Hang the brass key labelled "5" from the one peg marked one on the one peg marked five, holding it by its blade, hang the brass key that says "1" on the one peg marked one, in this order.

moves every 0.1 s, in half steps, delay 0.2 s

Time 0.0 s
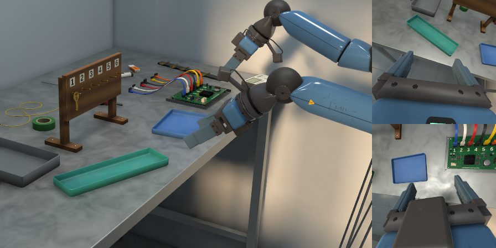C522 R531637683442582504523511597094e634609645 L508635567424561524530500595094e631609538

hold
B502497501
B507490503
B514480505
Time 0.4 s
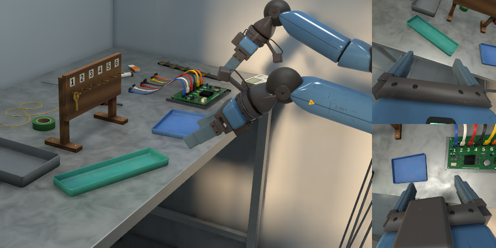C522 R531637683442582504523511597094e634609645 L508635567424561524530500595094e631609538

B520470507
B526462509
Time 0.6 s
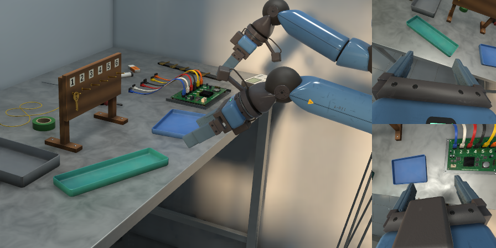C522 R530636684442581504523511597094e633609647 L508635568424560524530500595094e630609540

B531456511
B534451512
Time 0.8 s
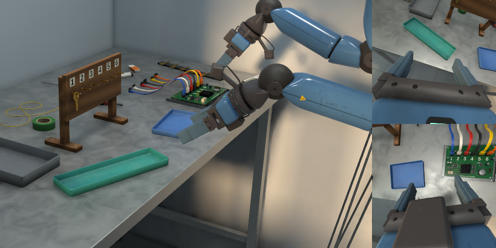C522 R524636691442581504521511597094e629609653 L503635574424560523529500596094e627609546

B536449513
B536449513
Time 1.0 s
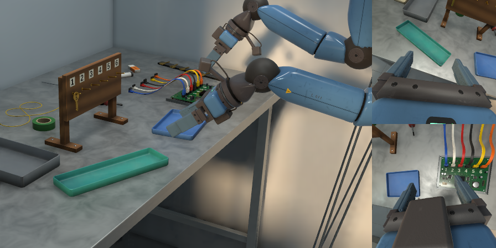C522 R516637700442582502520511597094e622609663 L497635584423561521527501596094e622609556

B535450513
B533452512
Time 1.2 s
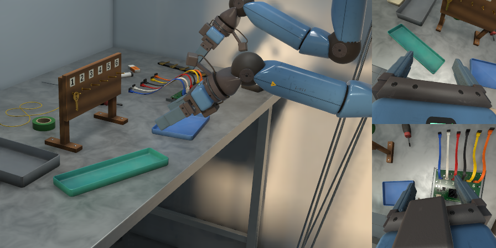C522 R506637710442582501518511598094e613609675 L490635593423561519525501597094e615609568

B530457511
B525464509
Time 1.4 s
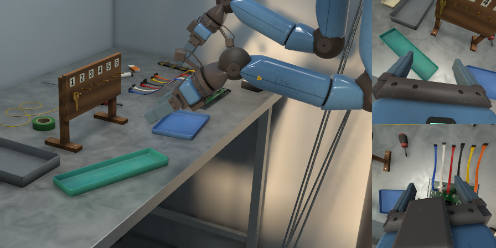C522 R497637718442582500516511598094e605609686 L483635601423561518523501597094e609609579

B519473507
B513482505
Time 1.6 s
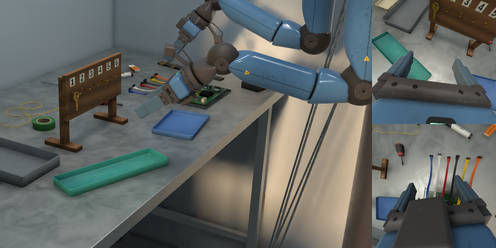C522 R491637724442582499515512598094e597609695 L478635607422561517522501598094e603609588

R505494493 B506492502
hold
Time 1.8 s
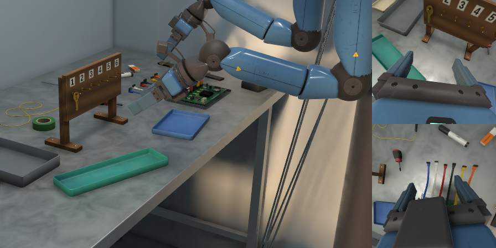C522 R485637730442582498514512598094e592609701 L474635612422561516521501598094e599609595

hold
hold
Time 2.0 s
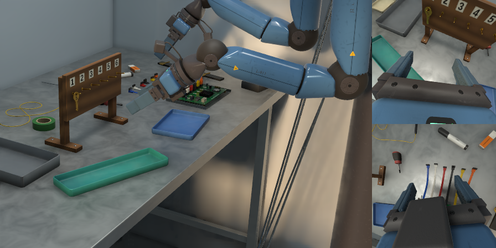C522 R483637731442582498513512598094e590609704 L472635614422561516520501598094e598609597

hold
L498500504
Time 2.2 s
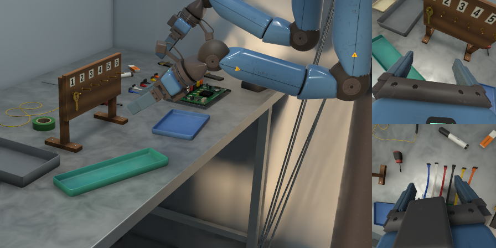C522 R484637730442582498513511598094e590609703 L473635613422561516520500598094e598609596

hold
hold
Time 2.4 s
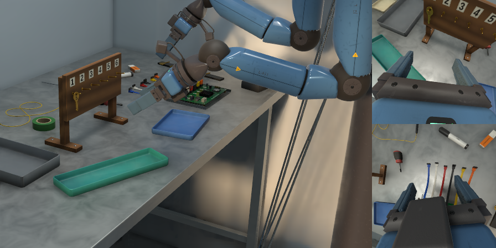C522 R484637730442582498513511598094e590609703 L473635613422561516520500598094e598609596

hold
L489500495502504502460
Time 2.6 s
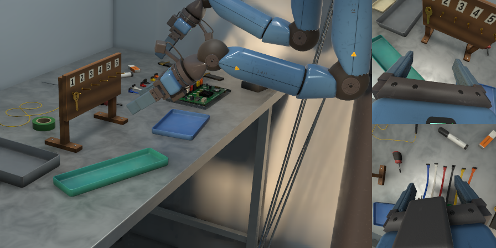C522 R484637731442582498513511598094e590609703 L473635613422561516520501598094e598609596

L469502492501508504460
L441502485503516508460
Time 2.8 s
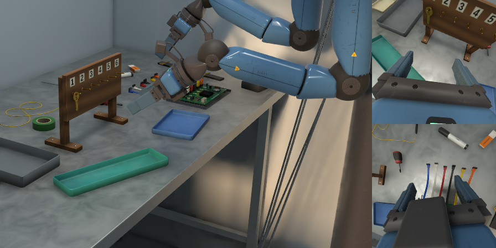C522 R484637731442582498513511598094e590609703 L473635613422561516520501598094e598609596

L420504480504522513500
L408504477506526515460
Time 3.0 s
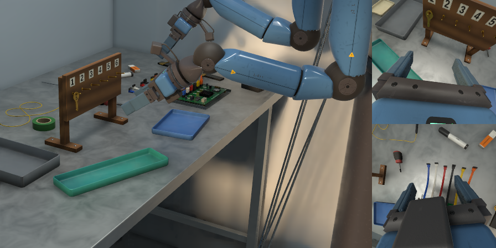C522 R484637730442582498513511598094e590609703 L468636612422559520525500597093e595609597

L410502479506526515460
L435500488504518513468
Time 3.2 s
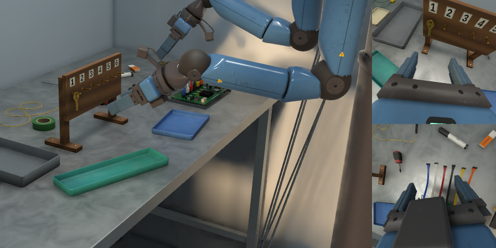C522 R484637731442582498513511598094e590609703 L459636609421554528534500594065e587609597

L462502497503510508500
L485500504
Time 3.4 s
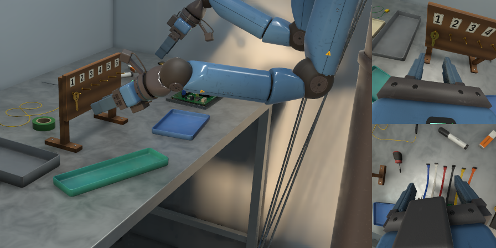C522 R484637731442582498513511598094e590609703 L449636607421549537542500591037e577608596

hold
L502500502
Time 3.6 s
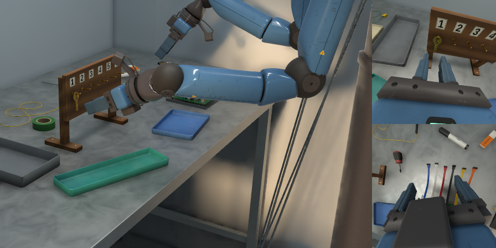C522 R484637730442582498513511598094e590609703 L446637607421547539545500590026e572607595

hold
L498502500
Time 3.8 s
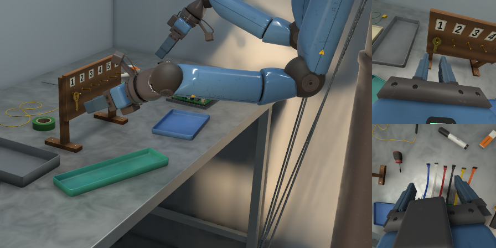C522 R484637731442582498513511598094e590609703 L446636607421547540545500589026e571607595

L492506503
L483512510
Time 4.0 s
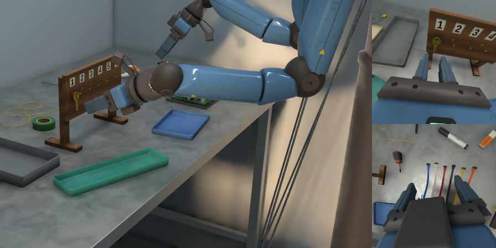C522 R484637731442582498513511598094e590609703 L446637607421547540545500589026e571607595

L472520517
L463524520
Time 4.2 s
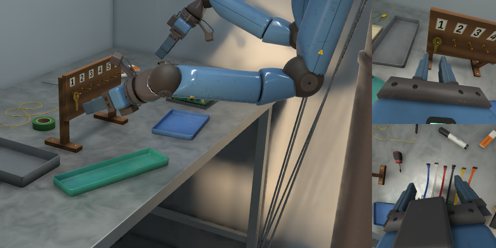C522 R484637730442582498513511598094e590609703 L444638608421547540545500589026e571607595

L468518518
L476506513
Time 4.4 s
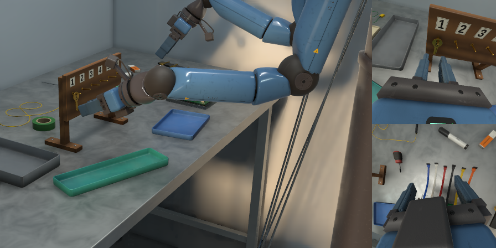C522 R484637731442582498513511598094e590609703 L441640610421547540545500589026e568606595

L487500506
hold
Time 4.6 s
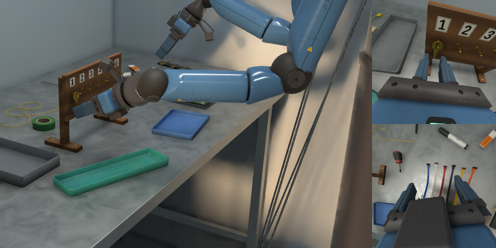C522 R484637731442582498513511598094e590609703 L437642612421547540545500589026e564605595

hold
L502500500500500500474
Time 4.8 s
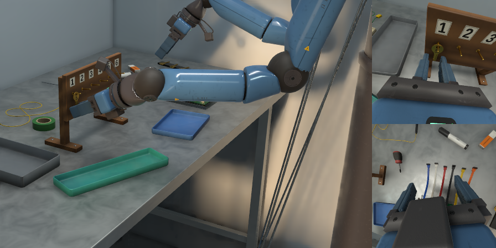C522 R484637731442582498513511598094e590609703 L436642612421547540545500589026e562605595

L500500500
hold
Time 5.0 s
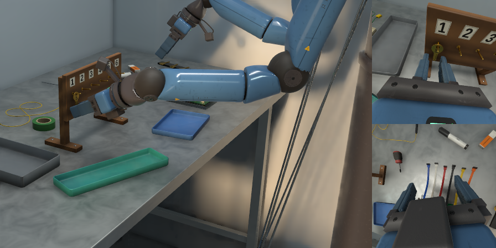C522 R484637731442582498513511598094e590609703 L436642612421547540545500589026e562605595

hold
hold
hold
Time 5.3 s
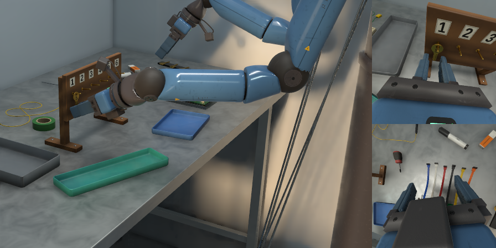C522 R484637731442582498513511598094e590609703 L436642612421547540545500589026e562605595

hold
hold
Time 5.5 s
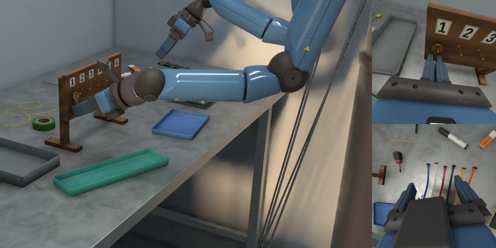C522 R484637731442582498513511598094e590609703 L436642612421547540545500589008e562605595

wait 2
L506496497
L515494494
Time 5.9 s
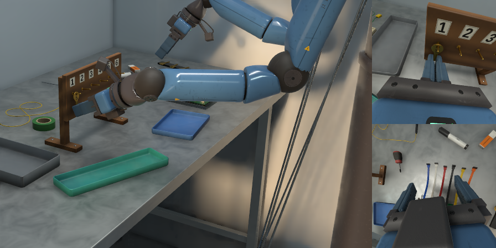C522 R484637731442582498513511598094e590609703 L436642612421547540545500589007e562605595

L522494489
L526492489
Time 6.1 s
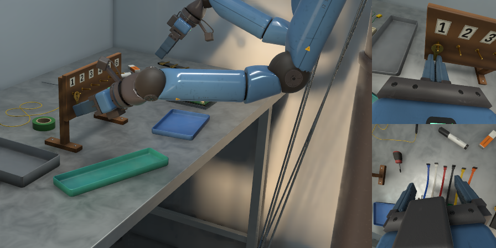C522 R484637731442582498513511598094e590609703 L437641612421547540545500589007e562605595

L534492504
L543494525
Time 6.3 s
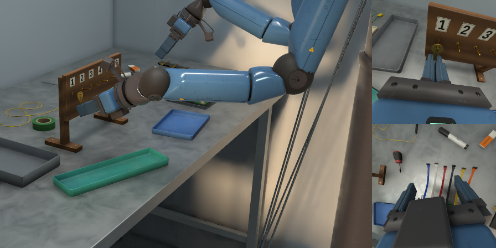C522 R484637731442582498513511598094e590609703 L440641610421547539545500589007e565606595

L550496552
L555496575
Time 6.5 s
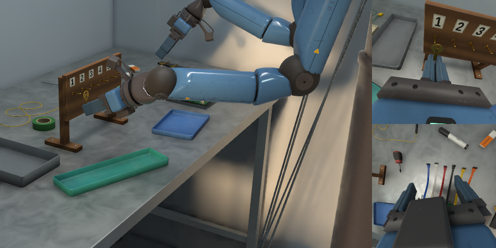C522 R484637730442582498513511598094e590609703 L443640611421547539545500589007e568607595

L555498591
L549498597
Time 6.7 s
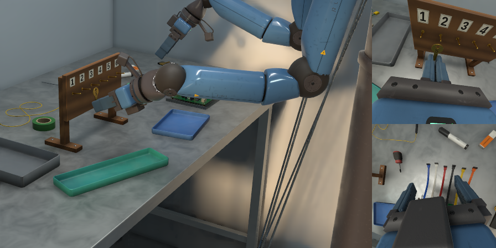C522 R484637730442582498513511598094e590609703 L449640618421547539545500590007e574608597

L539500591
L528502582
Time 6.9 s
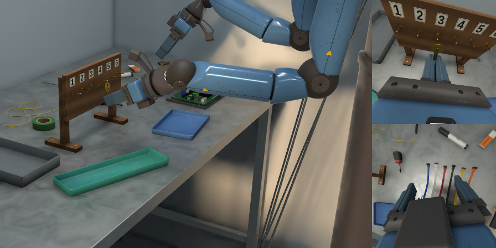C522 R484637731442582498513511598094e590609703 L455640629421547539544500590007e580609598

L511504560
L500502536
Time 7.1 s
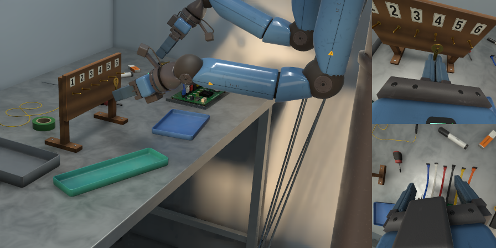C522 R484637731442582498513511598094e590609703 L459640639421547539544500590007e583609598

L496500516
L500500504
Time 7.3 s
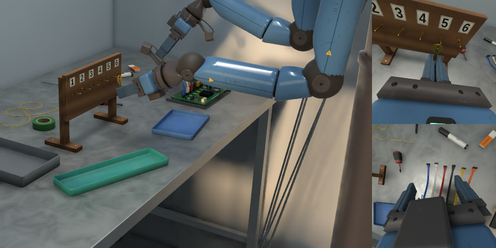C522 R484637731442582498513511598094e590609703 L460640644421547539545500590007e583609599

hold
hold
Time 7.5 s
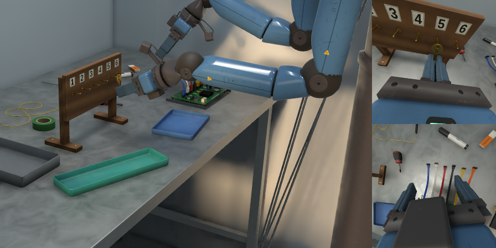C522 R484637731442582498513511598094e590609703 L459640646421547540545500589007e582609599

L498502500
L494504501
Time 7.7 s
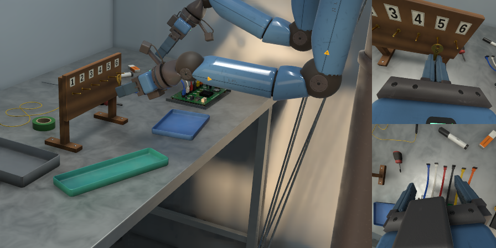C522 R484637731442582498513511598094e590609703 L459640646421547540545500589007e582609599

L490504503
L487504504
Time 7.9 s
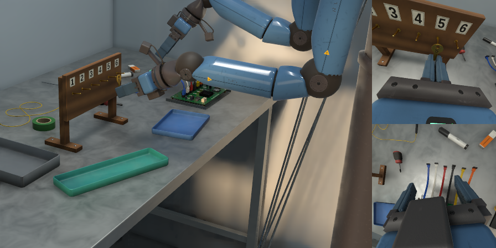C522 R484637731442582498513511598094e590609703 L459640646421547540545500589007e582609599

L487502506
L487502508
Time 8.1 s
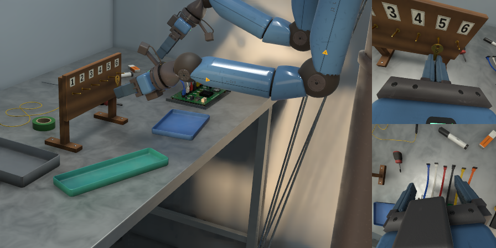C522 R484637731442582498513511598094e590609703 L458641646421547540545500589007e581609600

L487504508
L487504506
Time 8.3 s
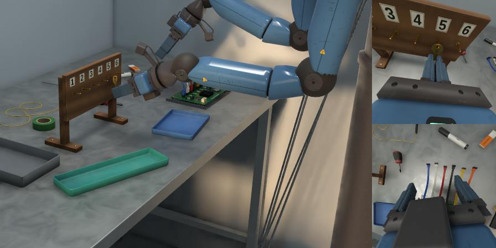C522 R484637731442582498513511598094e590609703 L456641647421547540545500589007e579608600

hold
hold
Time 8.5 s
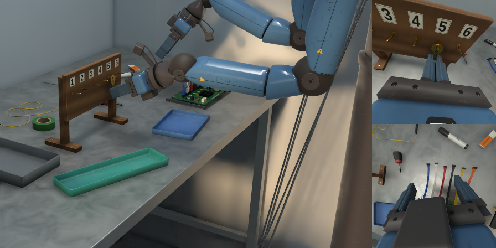C522 R484637731442582498513511598094e590609703 L455642647421547540545500589007e578608601

hold
L500500500500500498519
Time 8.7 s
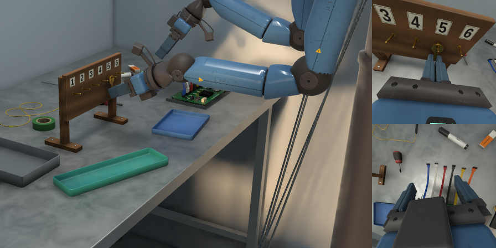C522 R484637731442582498513511598094e590609703 L454642648421547540545500589007e577608601

hold
hold
hold
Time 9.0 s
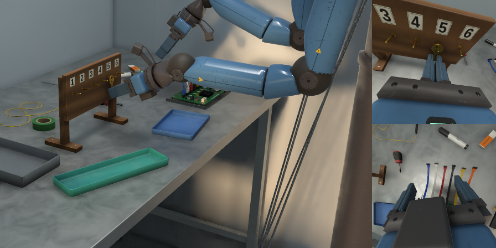C522 R484637731442582498513511598094e590609703 L454642648421547540545500589007e577608601

hold
hold
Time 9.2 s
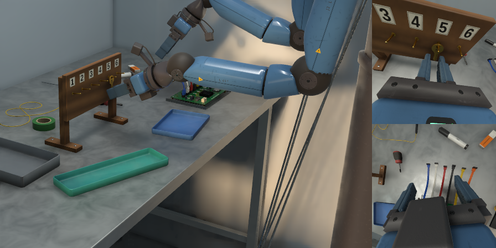C522 R484637731442582498513511598094e590609703 L454642648421547540545500589019e576608601

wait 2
R502504514496506498460 L511500495
R506508535491514495460 L524500487
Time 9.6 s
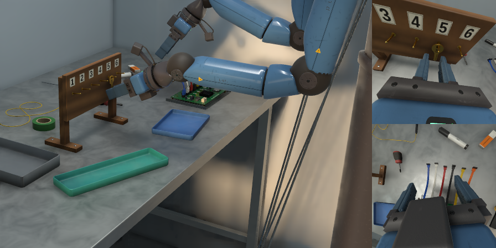C522 R484637731442582498513511598094e590609703 L454642648421547540545500589026e576608601

R512514568478536485460 L540500473500496500500
R519518595464560477500 L550498458500494502500
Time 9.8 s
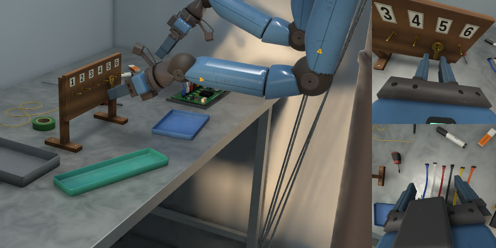C522 R484638733443582498517513598094e589609703 L456642647421547540545500589026e577608601

R522518614459578471500 L547500443500492502500
R525518624460588467460 L536500438500488500500
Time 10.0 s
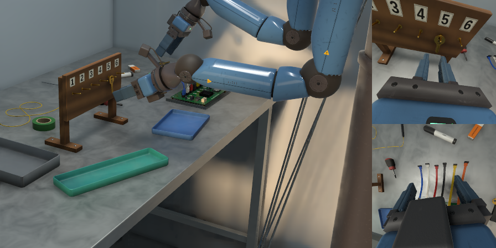C522 R486639741449586499534522592087e586609705 L461642643421547538543500590026e582609599

R525518628464592467460 L524500453500490500500
R525520628470594466500 L514500471
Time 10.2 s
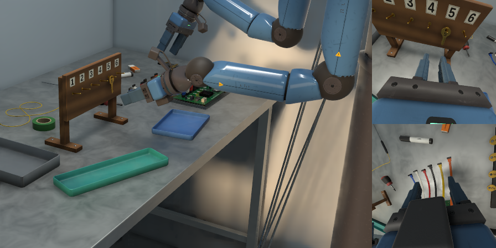C522 R488641754458591499562529572058e578609710 L466642637419547535540500592026e589609597

R525522626476596467500 L506500487500498500500
R525524624482598468500
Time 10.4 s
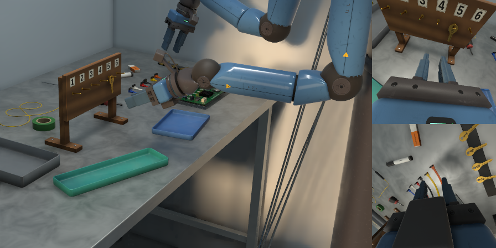C522 R490643765467594499581529550037e570607717 L468642633418547533538500593026e593609596

R522532614490592469500
R521540595495582473500
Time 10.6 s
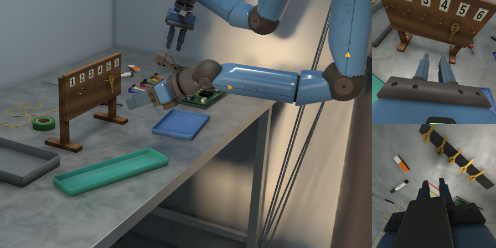C522 R493646782482598499598518506026e563604726 L468642631418547533537500593026e595609596

R513540560498554482500
R507532529501528490500 L500500498
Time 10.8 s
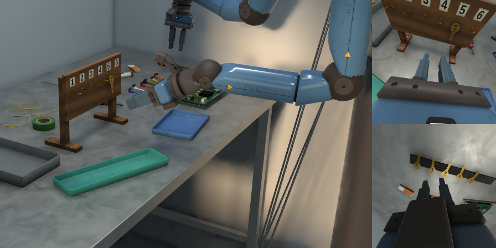C522 R495649791491600499597509480026e556599735 L468642631418547533537500593026e595609596

R501518508
R500504500502502500500
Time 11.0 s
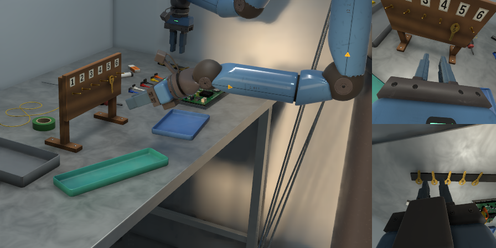C522 R497655800499600499590500456026e552595741 L468642631418547533537500593026e595609596

hold
hold
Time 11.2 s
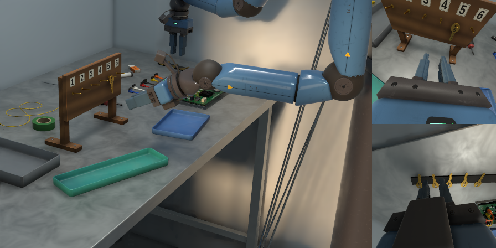C522 R497656800500600500589500454026e551594742 L468642631418547533537500593026e595609596

R500514502
R500528504
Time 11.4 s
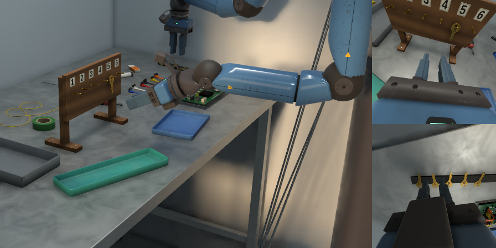C522 R497656800500600500589500454026e551594742 L468642631418547533537500593026e595609596

R501540504
R500544502
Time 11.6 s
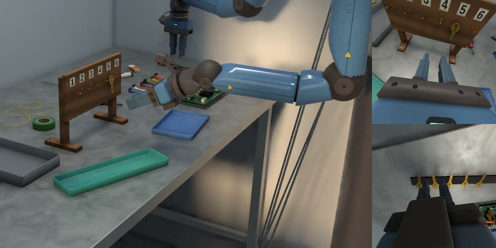C522 R497658800500600500589500454026e551594742 L468642631418547533537500593026e595609596

R500534500
R500522500
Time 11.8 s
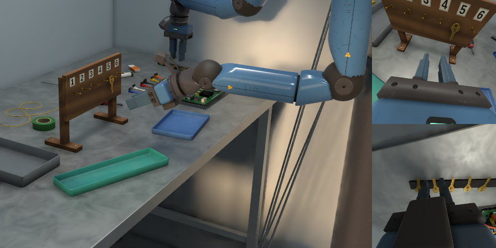C522 R497663801500600500589500454026e551593742 L468642631418547533537500593026e595609596

hold
hold
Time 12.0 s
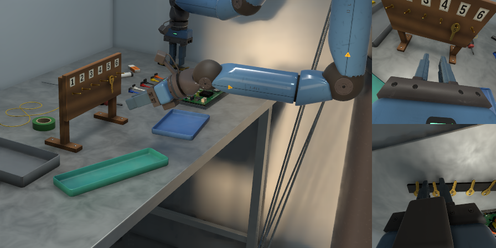C522 R497666801500600500589500454026e550593743 L468642631418547533537500593026e595609596

hold
R500506500500500500475
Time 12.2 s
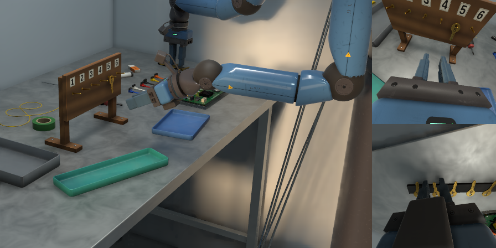C522 R497666801500600500589500454025e550593743 L469642631418547533537500593026e595609596

hold
hold
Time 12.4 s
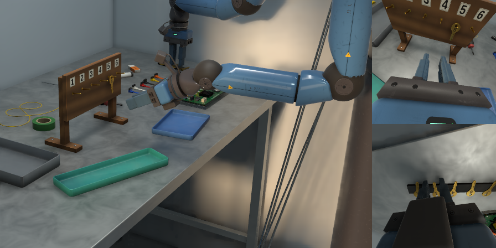C522 R497666801500600500589500454026e550593743 L468642631418547533537500593026e595609596

hold
R500504500
hold
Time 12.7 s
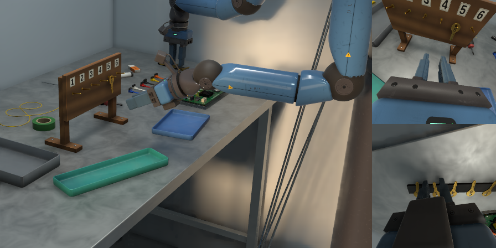C522 R497666801500600500589500454023e550592743 L469642631418547533537500593026e595609596

hold
hold
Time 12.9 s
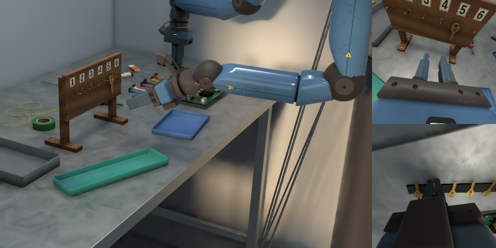C522 R497666801500600500589500454007e550593743 L469642631418547533537500593026e595609596

R498490500
R498474500
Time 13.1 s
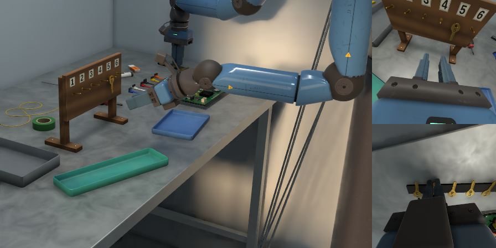C522 R497666801500600500589500454007e550593743 L469642631418547533537500593026e595609596

R500464500
R502464500
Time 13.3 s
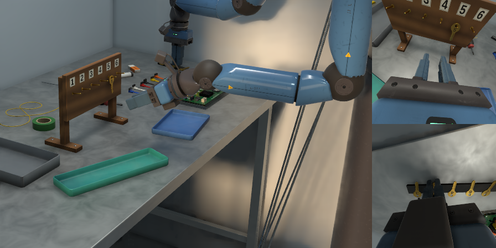C522 R497666801500600500589500454007e551593743 L468642631418547533537500593026e595609596

R502478500
R500492500
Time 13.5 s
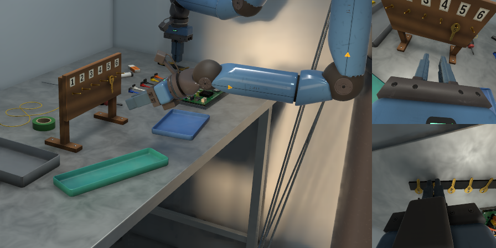C522 R497662801500600500589501454007e551594742 L468642631418547532537500593026e595609596

hold
hold
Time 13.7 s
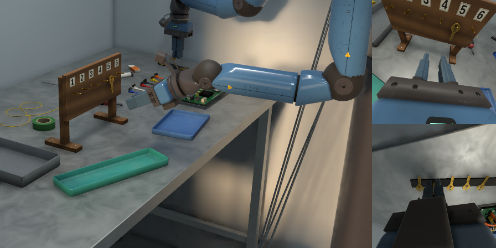C522 R497659801499600500589501454007e551594742 L468642631418547532537500593026e595609596

R500500500
hold
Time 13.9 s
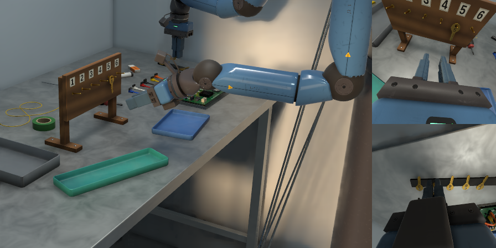C522 R497659801500600500589500454007e551594742 L468642631418547533537500593026e595609596

R500492498
R500478496500496500500
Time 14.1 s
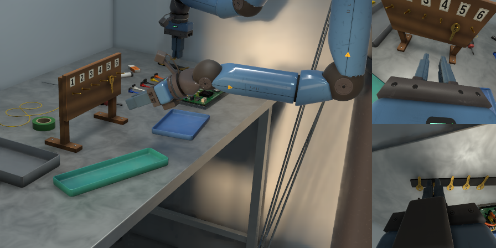C522 R497659801500600500589500454007e551594742 L468642631418547532537500593026e595609596

R500464484506474503500
R498458464513442508500
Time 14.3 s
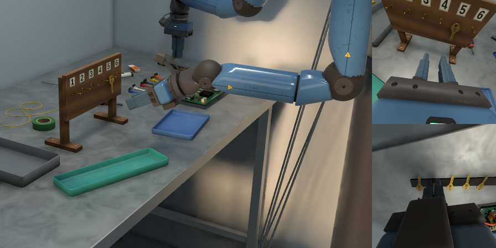C522 R497659801500600500589500454007e551594742 L468642631418547532537500593026e595609596

R499460443519418508500
R498466431525404507500
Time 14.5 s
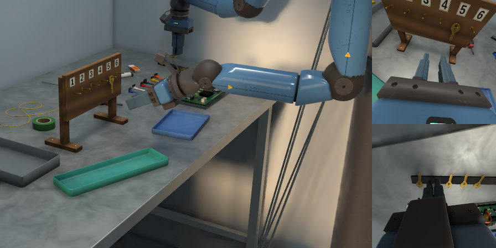C522 R497655799498600502592502461007e553595740 L468642631418547532537500593026e595609596

R497472427532398504500
R497478425534398498500
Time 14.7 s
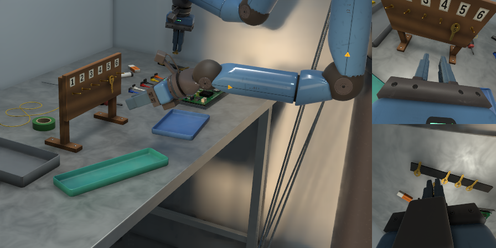C522 R496650794493599508599507491007e557600733 L468642631418547532537500593026e595609596

R497482425537398494500
R497484425541398491500
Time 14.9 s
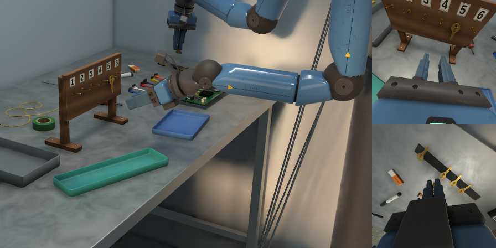C522 R496647786487598516595508530007e563604725 L468642631418547532537500593026e595609596

R497486425544402487500
R497486423546404486500
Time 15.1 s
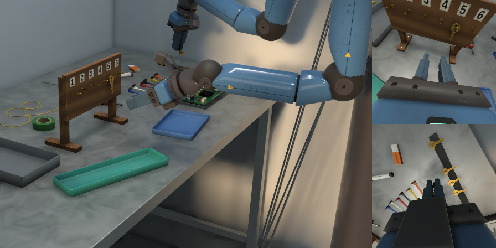C522 R496645777481595523577500564007e570607717 L468642631418547532537500593026e595609596

R497486423551406482500
R497486423553410476500
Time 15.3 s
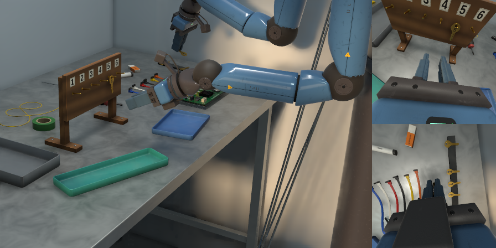C522 R496643769475592531548484586007e577608710 L468642631418547532537500593026e595609596

R495486425556414473500
R495486425558416471500
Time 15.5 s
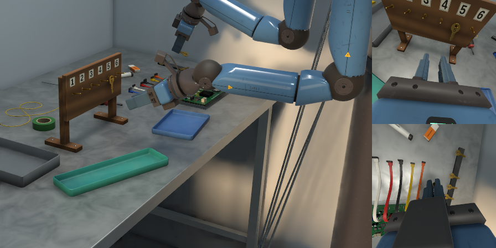C522 R496642761468587538514465593007e585609705 L468642631418547532537500593026e595609596

R497486423560418467500
R497486423565422464500
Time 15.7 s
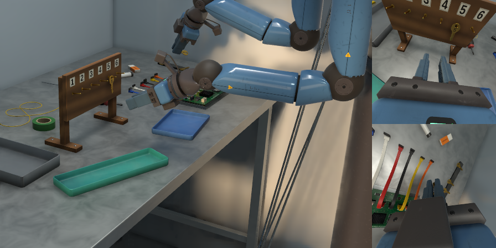C522 R495640752463581545480446582007e592609703 L468642631418547532537500593026e595609596

R497486425567426460500
R499486423568430458500
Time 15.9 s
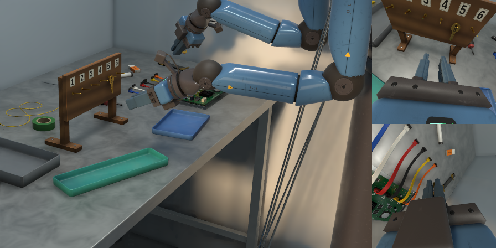C522 R495638744458575551450434556007e598608703 L468642631418547532537500593026e595609596

R497484423570436456500
R497484423572440452500
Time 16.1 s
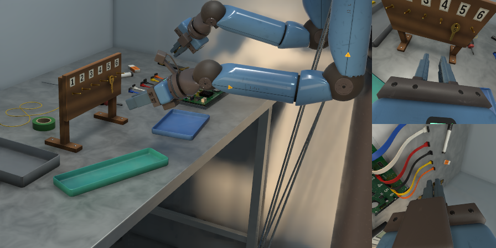C522 R495637735453567557429433520007e602608706 L468642631418547532537500593026e595609596

R497482427570446452500
R498482431568454454500
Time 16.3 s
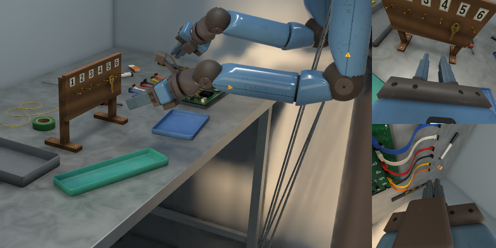C522 R495635729449561560420440493007e603607709 L468642631418547532537500593026e595609596

R499486439553466462500
R498488453531480478500
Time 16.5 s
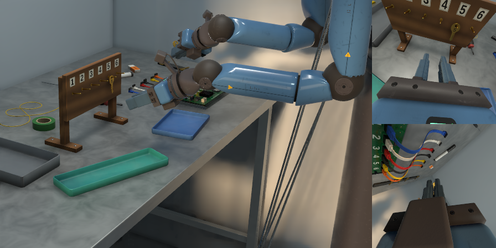C522 R495633718444551566417468454007e601608712 L468642631418547532537500593026e595609596

R499492472513492490500
R499498490504498497500
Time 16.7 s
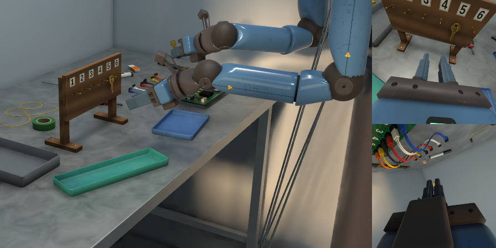C522 R495631711442544568422492438007e598608712 L468642631418547532537500593026e595609596

hold
hold
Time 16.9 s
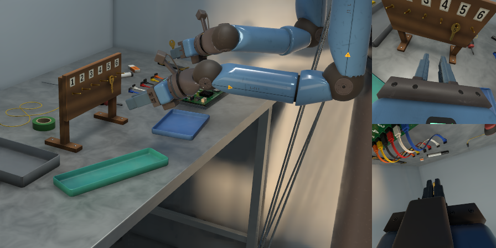C522 R495630708441543569424499435007e596608712 L468642631418547532537500593026e595609596

hold
B502503504
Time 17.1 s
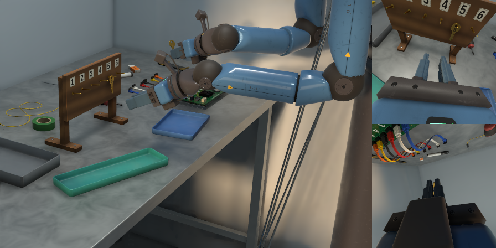C522 R495630708441542569424500435007e595608712 L468642631418547533537500593026e595609596

B507511516
B514523531
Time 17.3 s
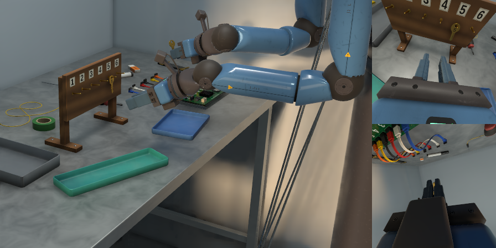C522 R495630708441542569424500435007e595608712 L468642631418547532537500593026e595609596

B521534546
B526543558
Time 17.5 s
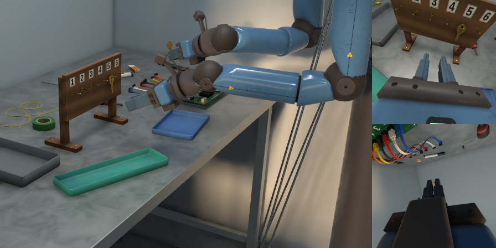C522 R492630702439543566426499433007e593608709 L468642624417547529533501594026e595609594

B528549565
B529551567
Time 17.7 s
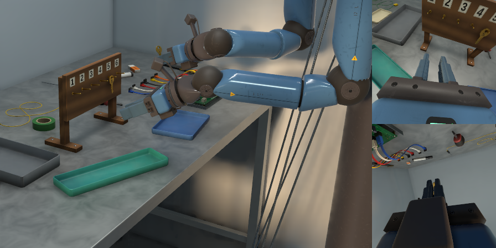C522 R486630690435543563430499429007e585608701 L466641611415547525528501596026e594609586

B527549565
B524542558
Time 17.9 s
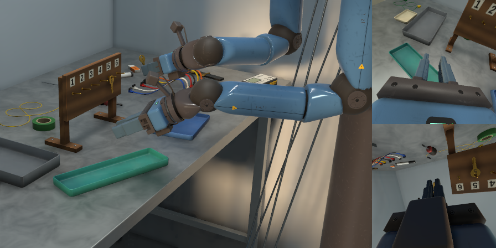C522 R475630665430543557437500422007e574608688 L464642585413547516519500598026e595609574

B520534547
B514523533
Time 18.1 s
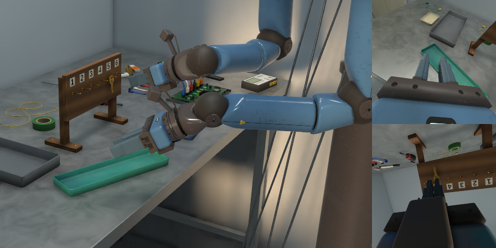C522 R468630640424543550445500416007e565608673 L465643559412547508509499600026e597609562

B507512517
R501500508
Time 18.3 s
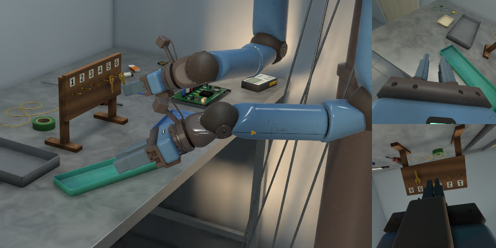C522 R466630618420542543453500412007e559608662 L469642538412547500500499600026e599609554

hold
hold
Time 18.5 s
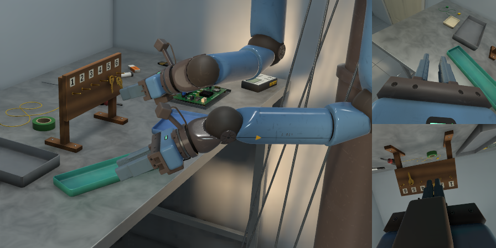C522 R465630614419542542454500411007e557608657 L470643533412547499498499600026e600609550

hold
hold
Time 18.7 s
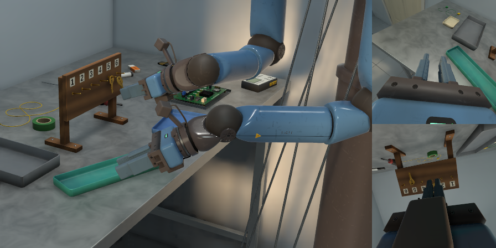C522 R465630615419543541454500411007e557608657 L470642535412547498498500600026e600609550

R489504491503500504500
R475510489505500509500
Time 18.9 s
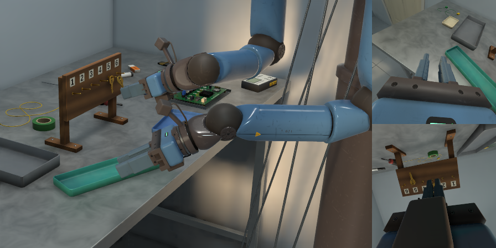C522 R465630616419543541455499411007e557608658 L470642535412547498498500600026e600609551

R452520484510500517500
R432528476515498528500
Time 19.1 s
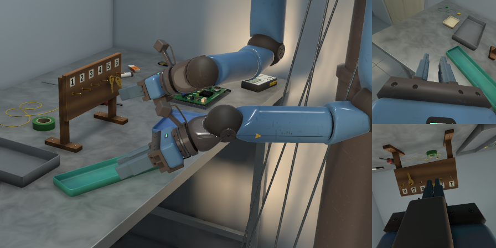C522 R464631614418540542454500411007e556608657 L470642534412547499498500600026e600609550

R425532473516498532500
R427530473516498530500
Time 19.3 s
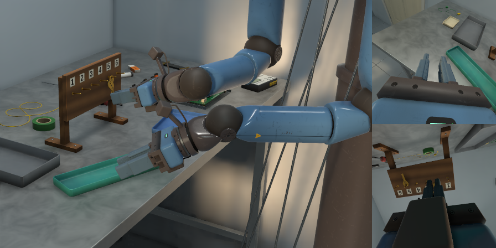C522 R457633612416531544454500411007e554609653 L470642534412547498498500600026e600609550

R443520485511498522500
R466512498507498511500
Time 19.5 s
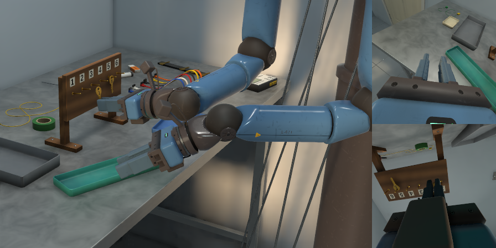C522 R449637609412518545454500411007e549609647 L470642535412547498498500600026e600609550

R486504502
R498500504500500502500
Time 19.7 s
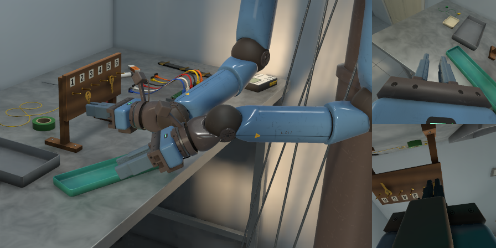C522 R443639608411510545455501411007e545609641 L470642534412547499498500600026e600609550

hold
hold
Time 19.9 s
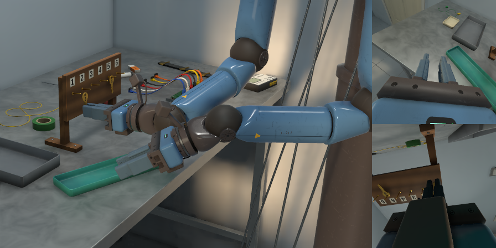C522 R442639608411509545455501411007e544608640 L470642534412547499498500600026e600609550

R496500501
R491502505
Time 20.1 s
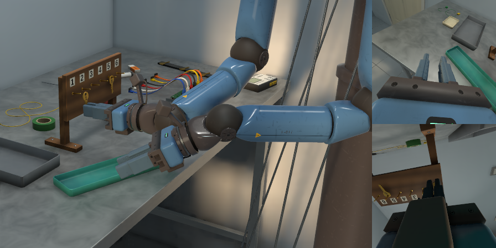C522 R443639608411509545455500411007e544608640 L470642535412547498498500600026e600609550

R489502509
R491500511
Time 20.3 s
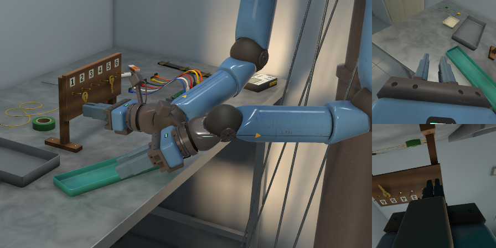C522 R442639609411509545455500411007e544608640 L470642534412547499498500600026e600609550

R491500509
R489502507
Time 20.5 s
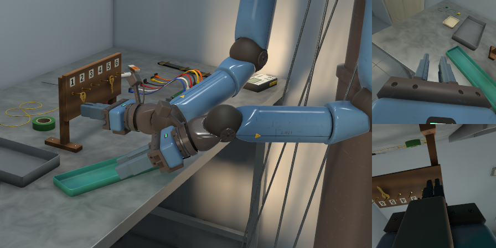C522 R441640609411509545455500411007e543608640 L470642534412547499498500600026e600609550

R485504506
R485504508
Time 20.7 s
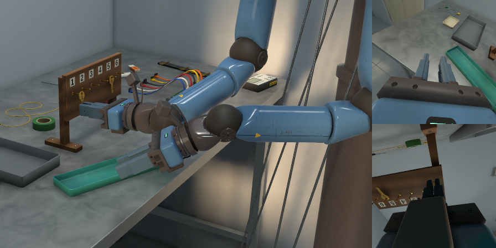C522 R440640611411509545455500411007e543608640 L470642534412547499498500600026e600609550

R485504508
R489504507
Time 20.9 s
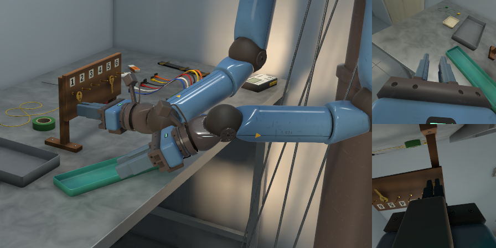C522 R438640611411509545455500411007e542608639 L470642534412547499498500600026e600609550

R496502503
hold
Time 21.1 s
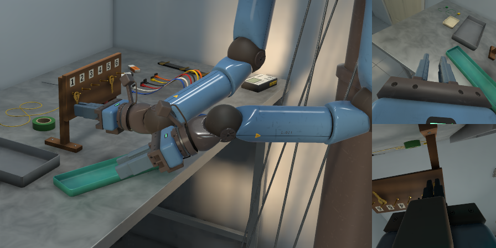C522 R436641612411509545455500411007e542608639 L470642534412547499498500600026e600609550

R500498500
hold
hold
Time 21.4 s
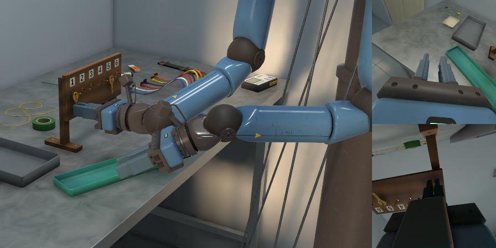C522 R436641612411509545455500411007e541608639 L470642534412547499498500600026e600609550

hold
R500500500500500500519
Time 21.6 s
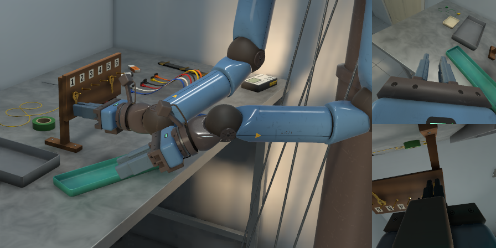C522 R436641612411509545455500411007e541608639 L470642534412547499498500600026e600609550

hold
hold
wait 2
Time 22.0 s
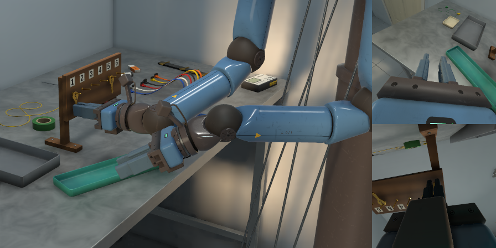C522 R436641612411509545455500411007e541608639 L470642534412547499498500600026e600609550

hold
R506500497
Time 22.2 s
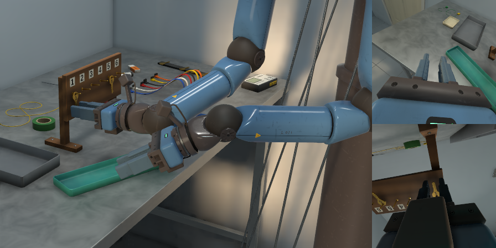C522 R436641612411509545455500411026e541608639 L470642534412547499498500600026e600609550

R517500492
R536500482
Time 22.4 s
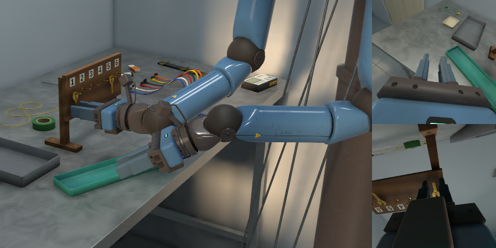C522 R436641612411509545455500411026e541608639 L470642534412547499498500600026e600609550

R558500471
R571498462
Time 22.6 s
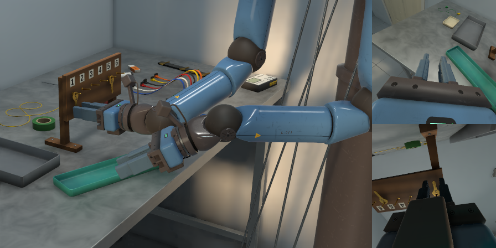C522 R438641611411509545455500411026e542608639 L470642534412547499498500600026e600609550

R573498461
R562500467
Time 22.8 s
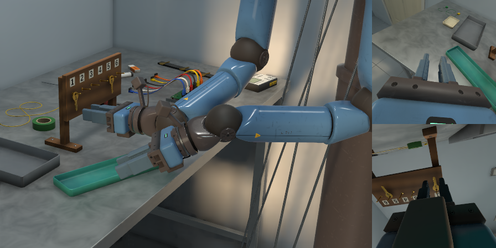C522 R446641607411509545455500411026e544608640 L470642534412547498498500600026e600609550

R543500477
R524500487
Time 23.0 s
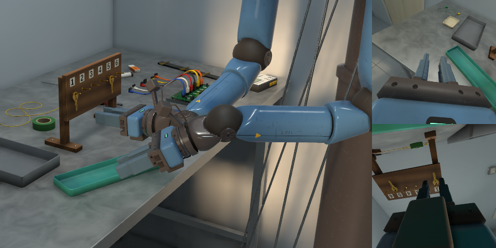C522 R454641603411509544455500410026e546609641 L470642534412547498498500600026e600609550

hold
hold
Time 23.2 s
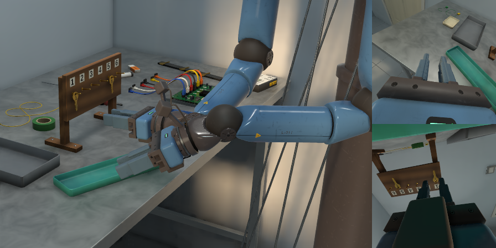C522 R458641601411509544455500410026e546609641 L470642534412547499498500600026e600609550

hold
hold
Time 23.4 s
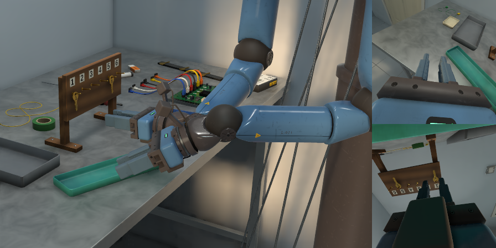C522 R458641601411509545455500411026e546609641 L470642534412547499498500600026e600609550

hold
hold
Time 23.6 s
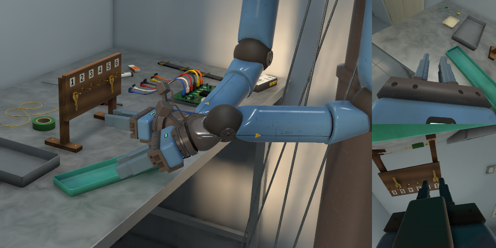C522 R458641601411509545455500411026e546609641 L470642534412547499498500600026e600609550

hold
hold
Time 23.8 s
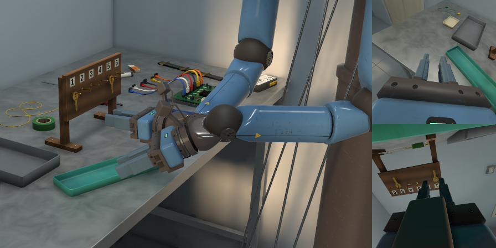C522 R458641601411509545455500411026e546609641 L470642534412547499498500600026e600609550

hold
hold
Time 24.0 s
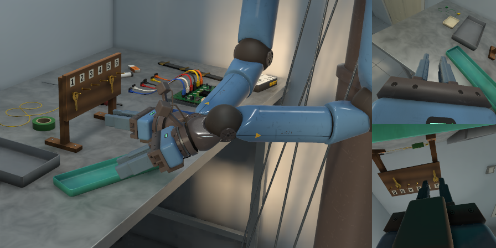C522 R458641601411509545455500411026e546609641 L470642534412547499498500600026e600609550

done
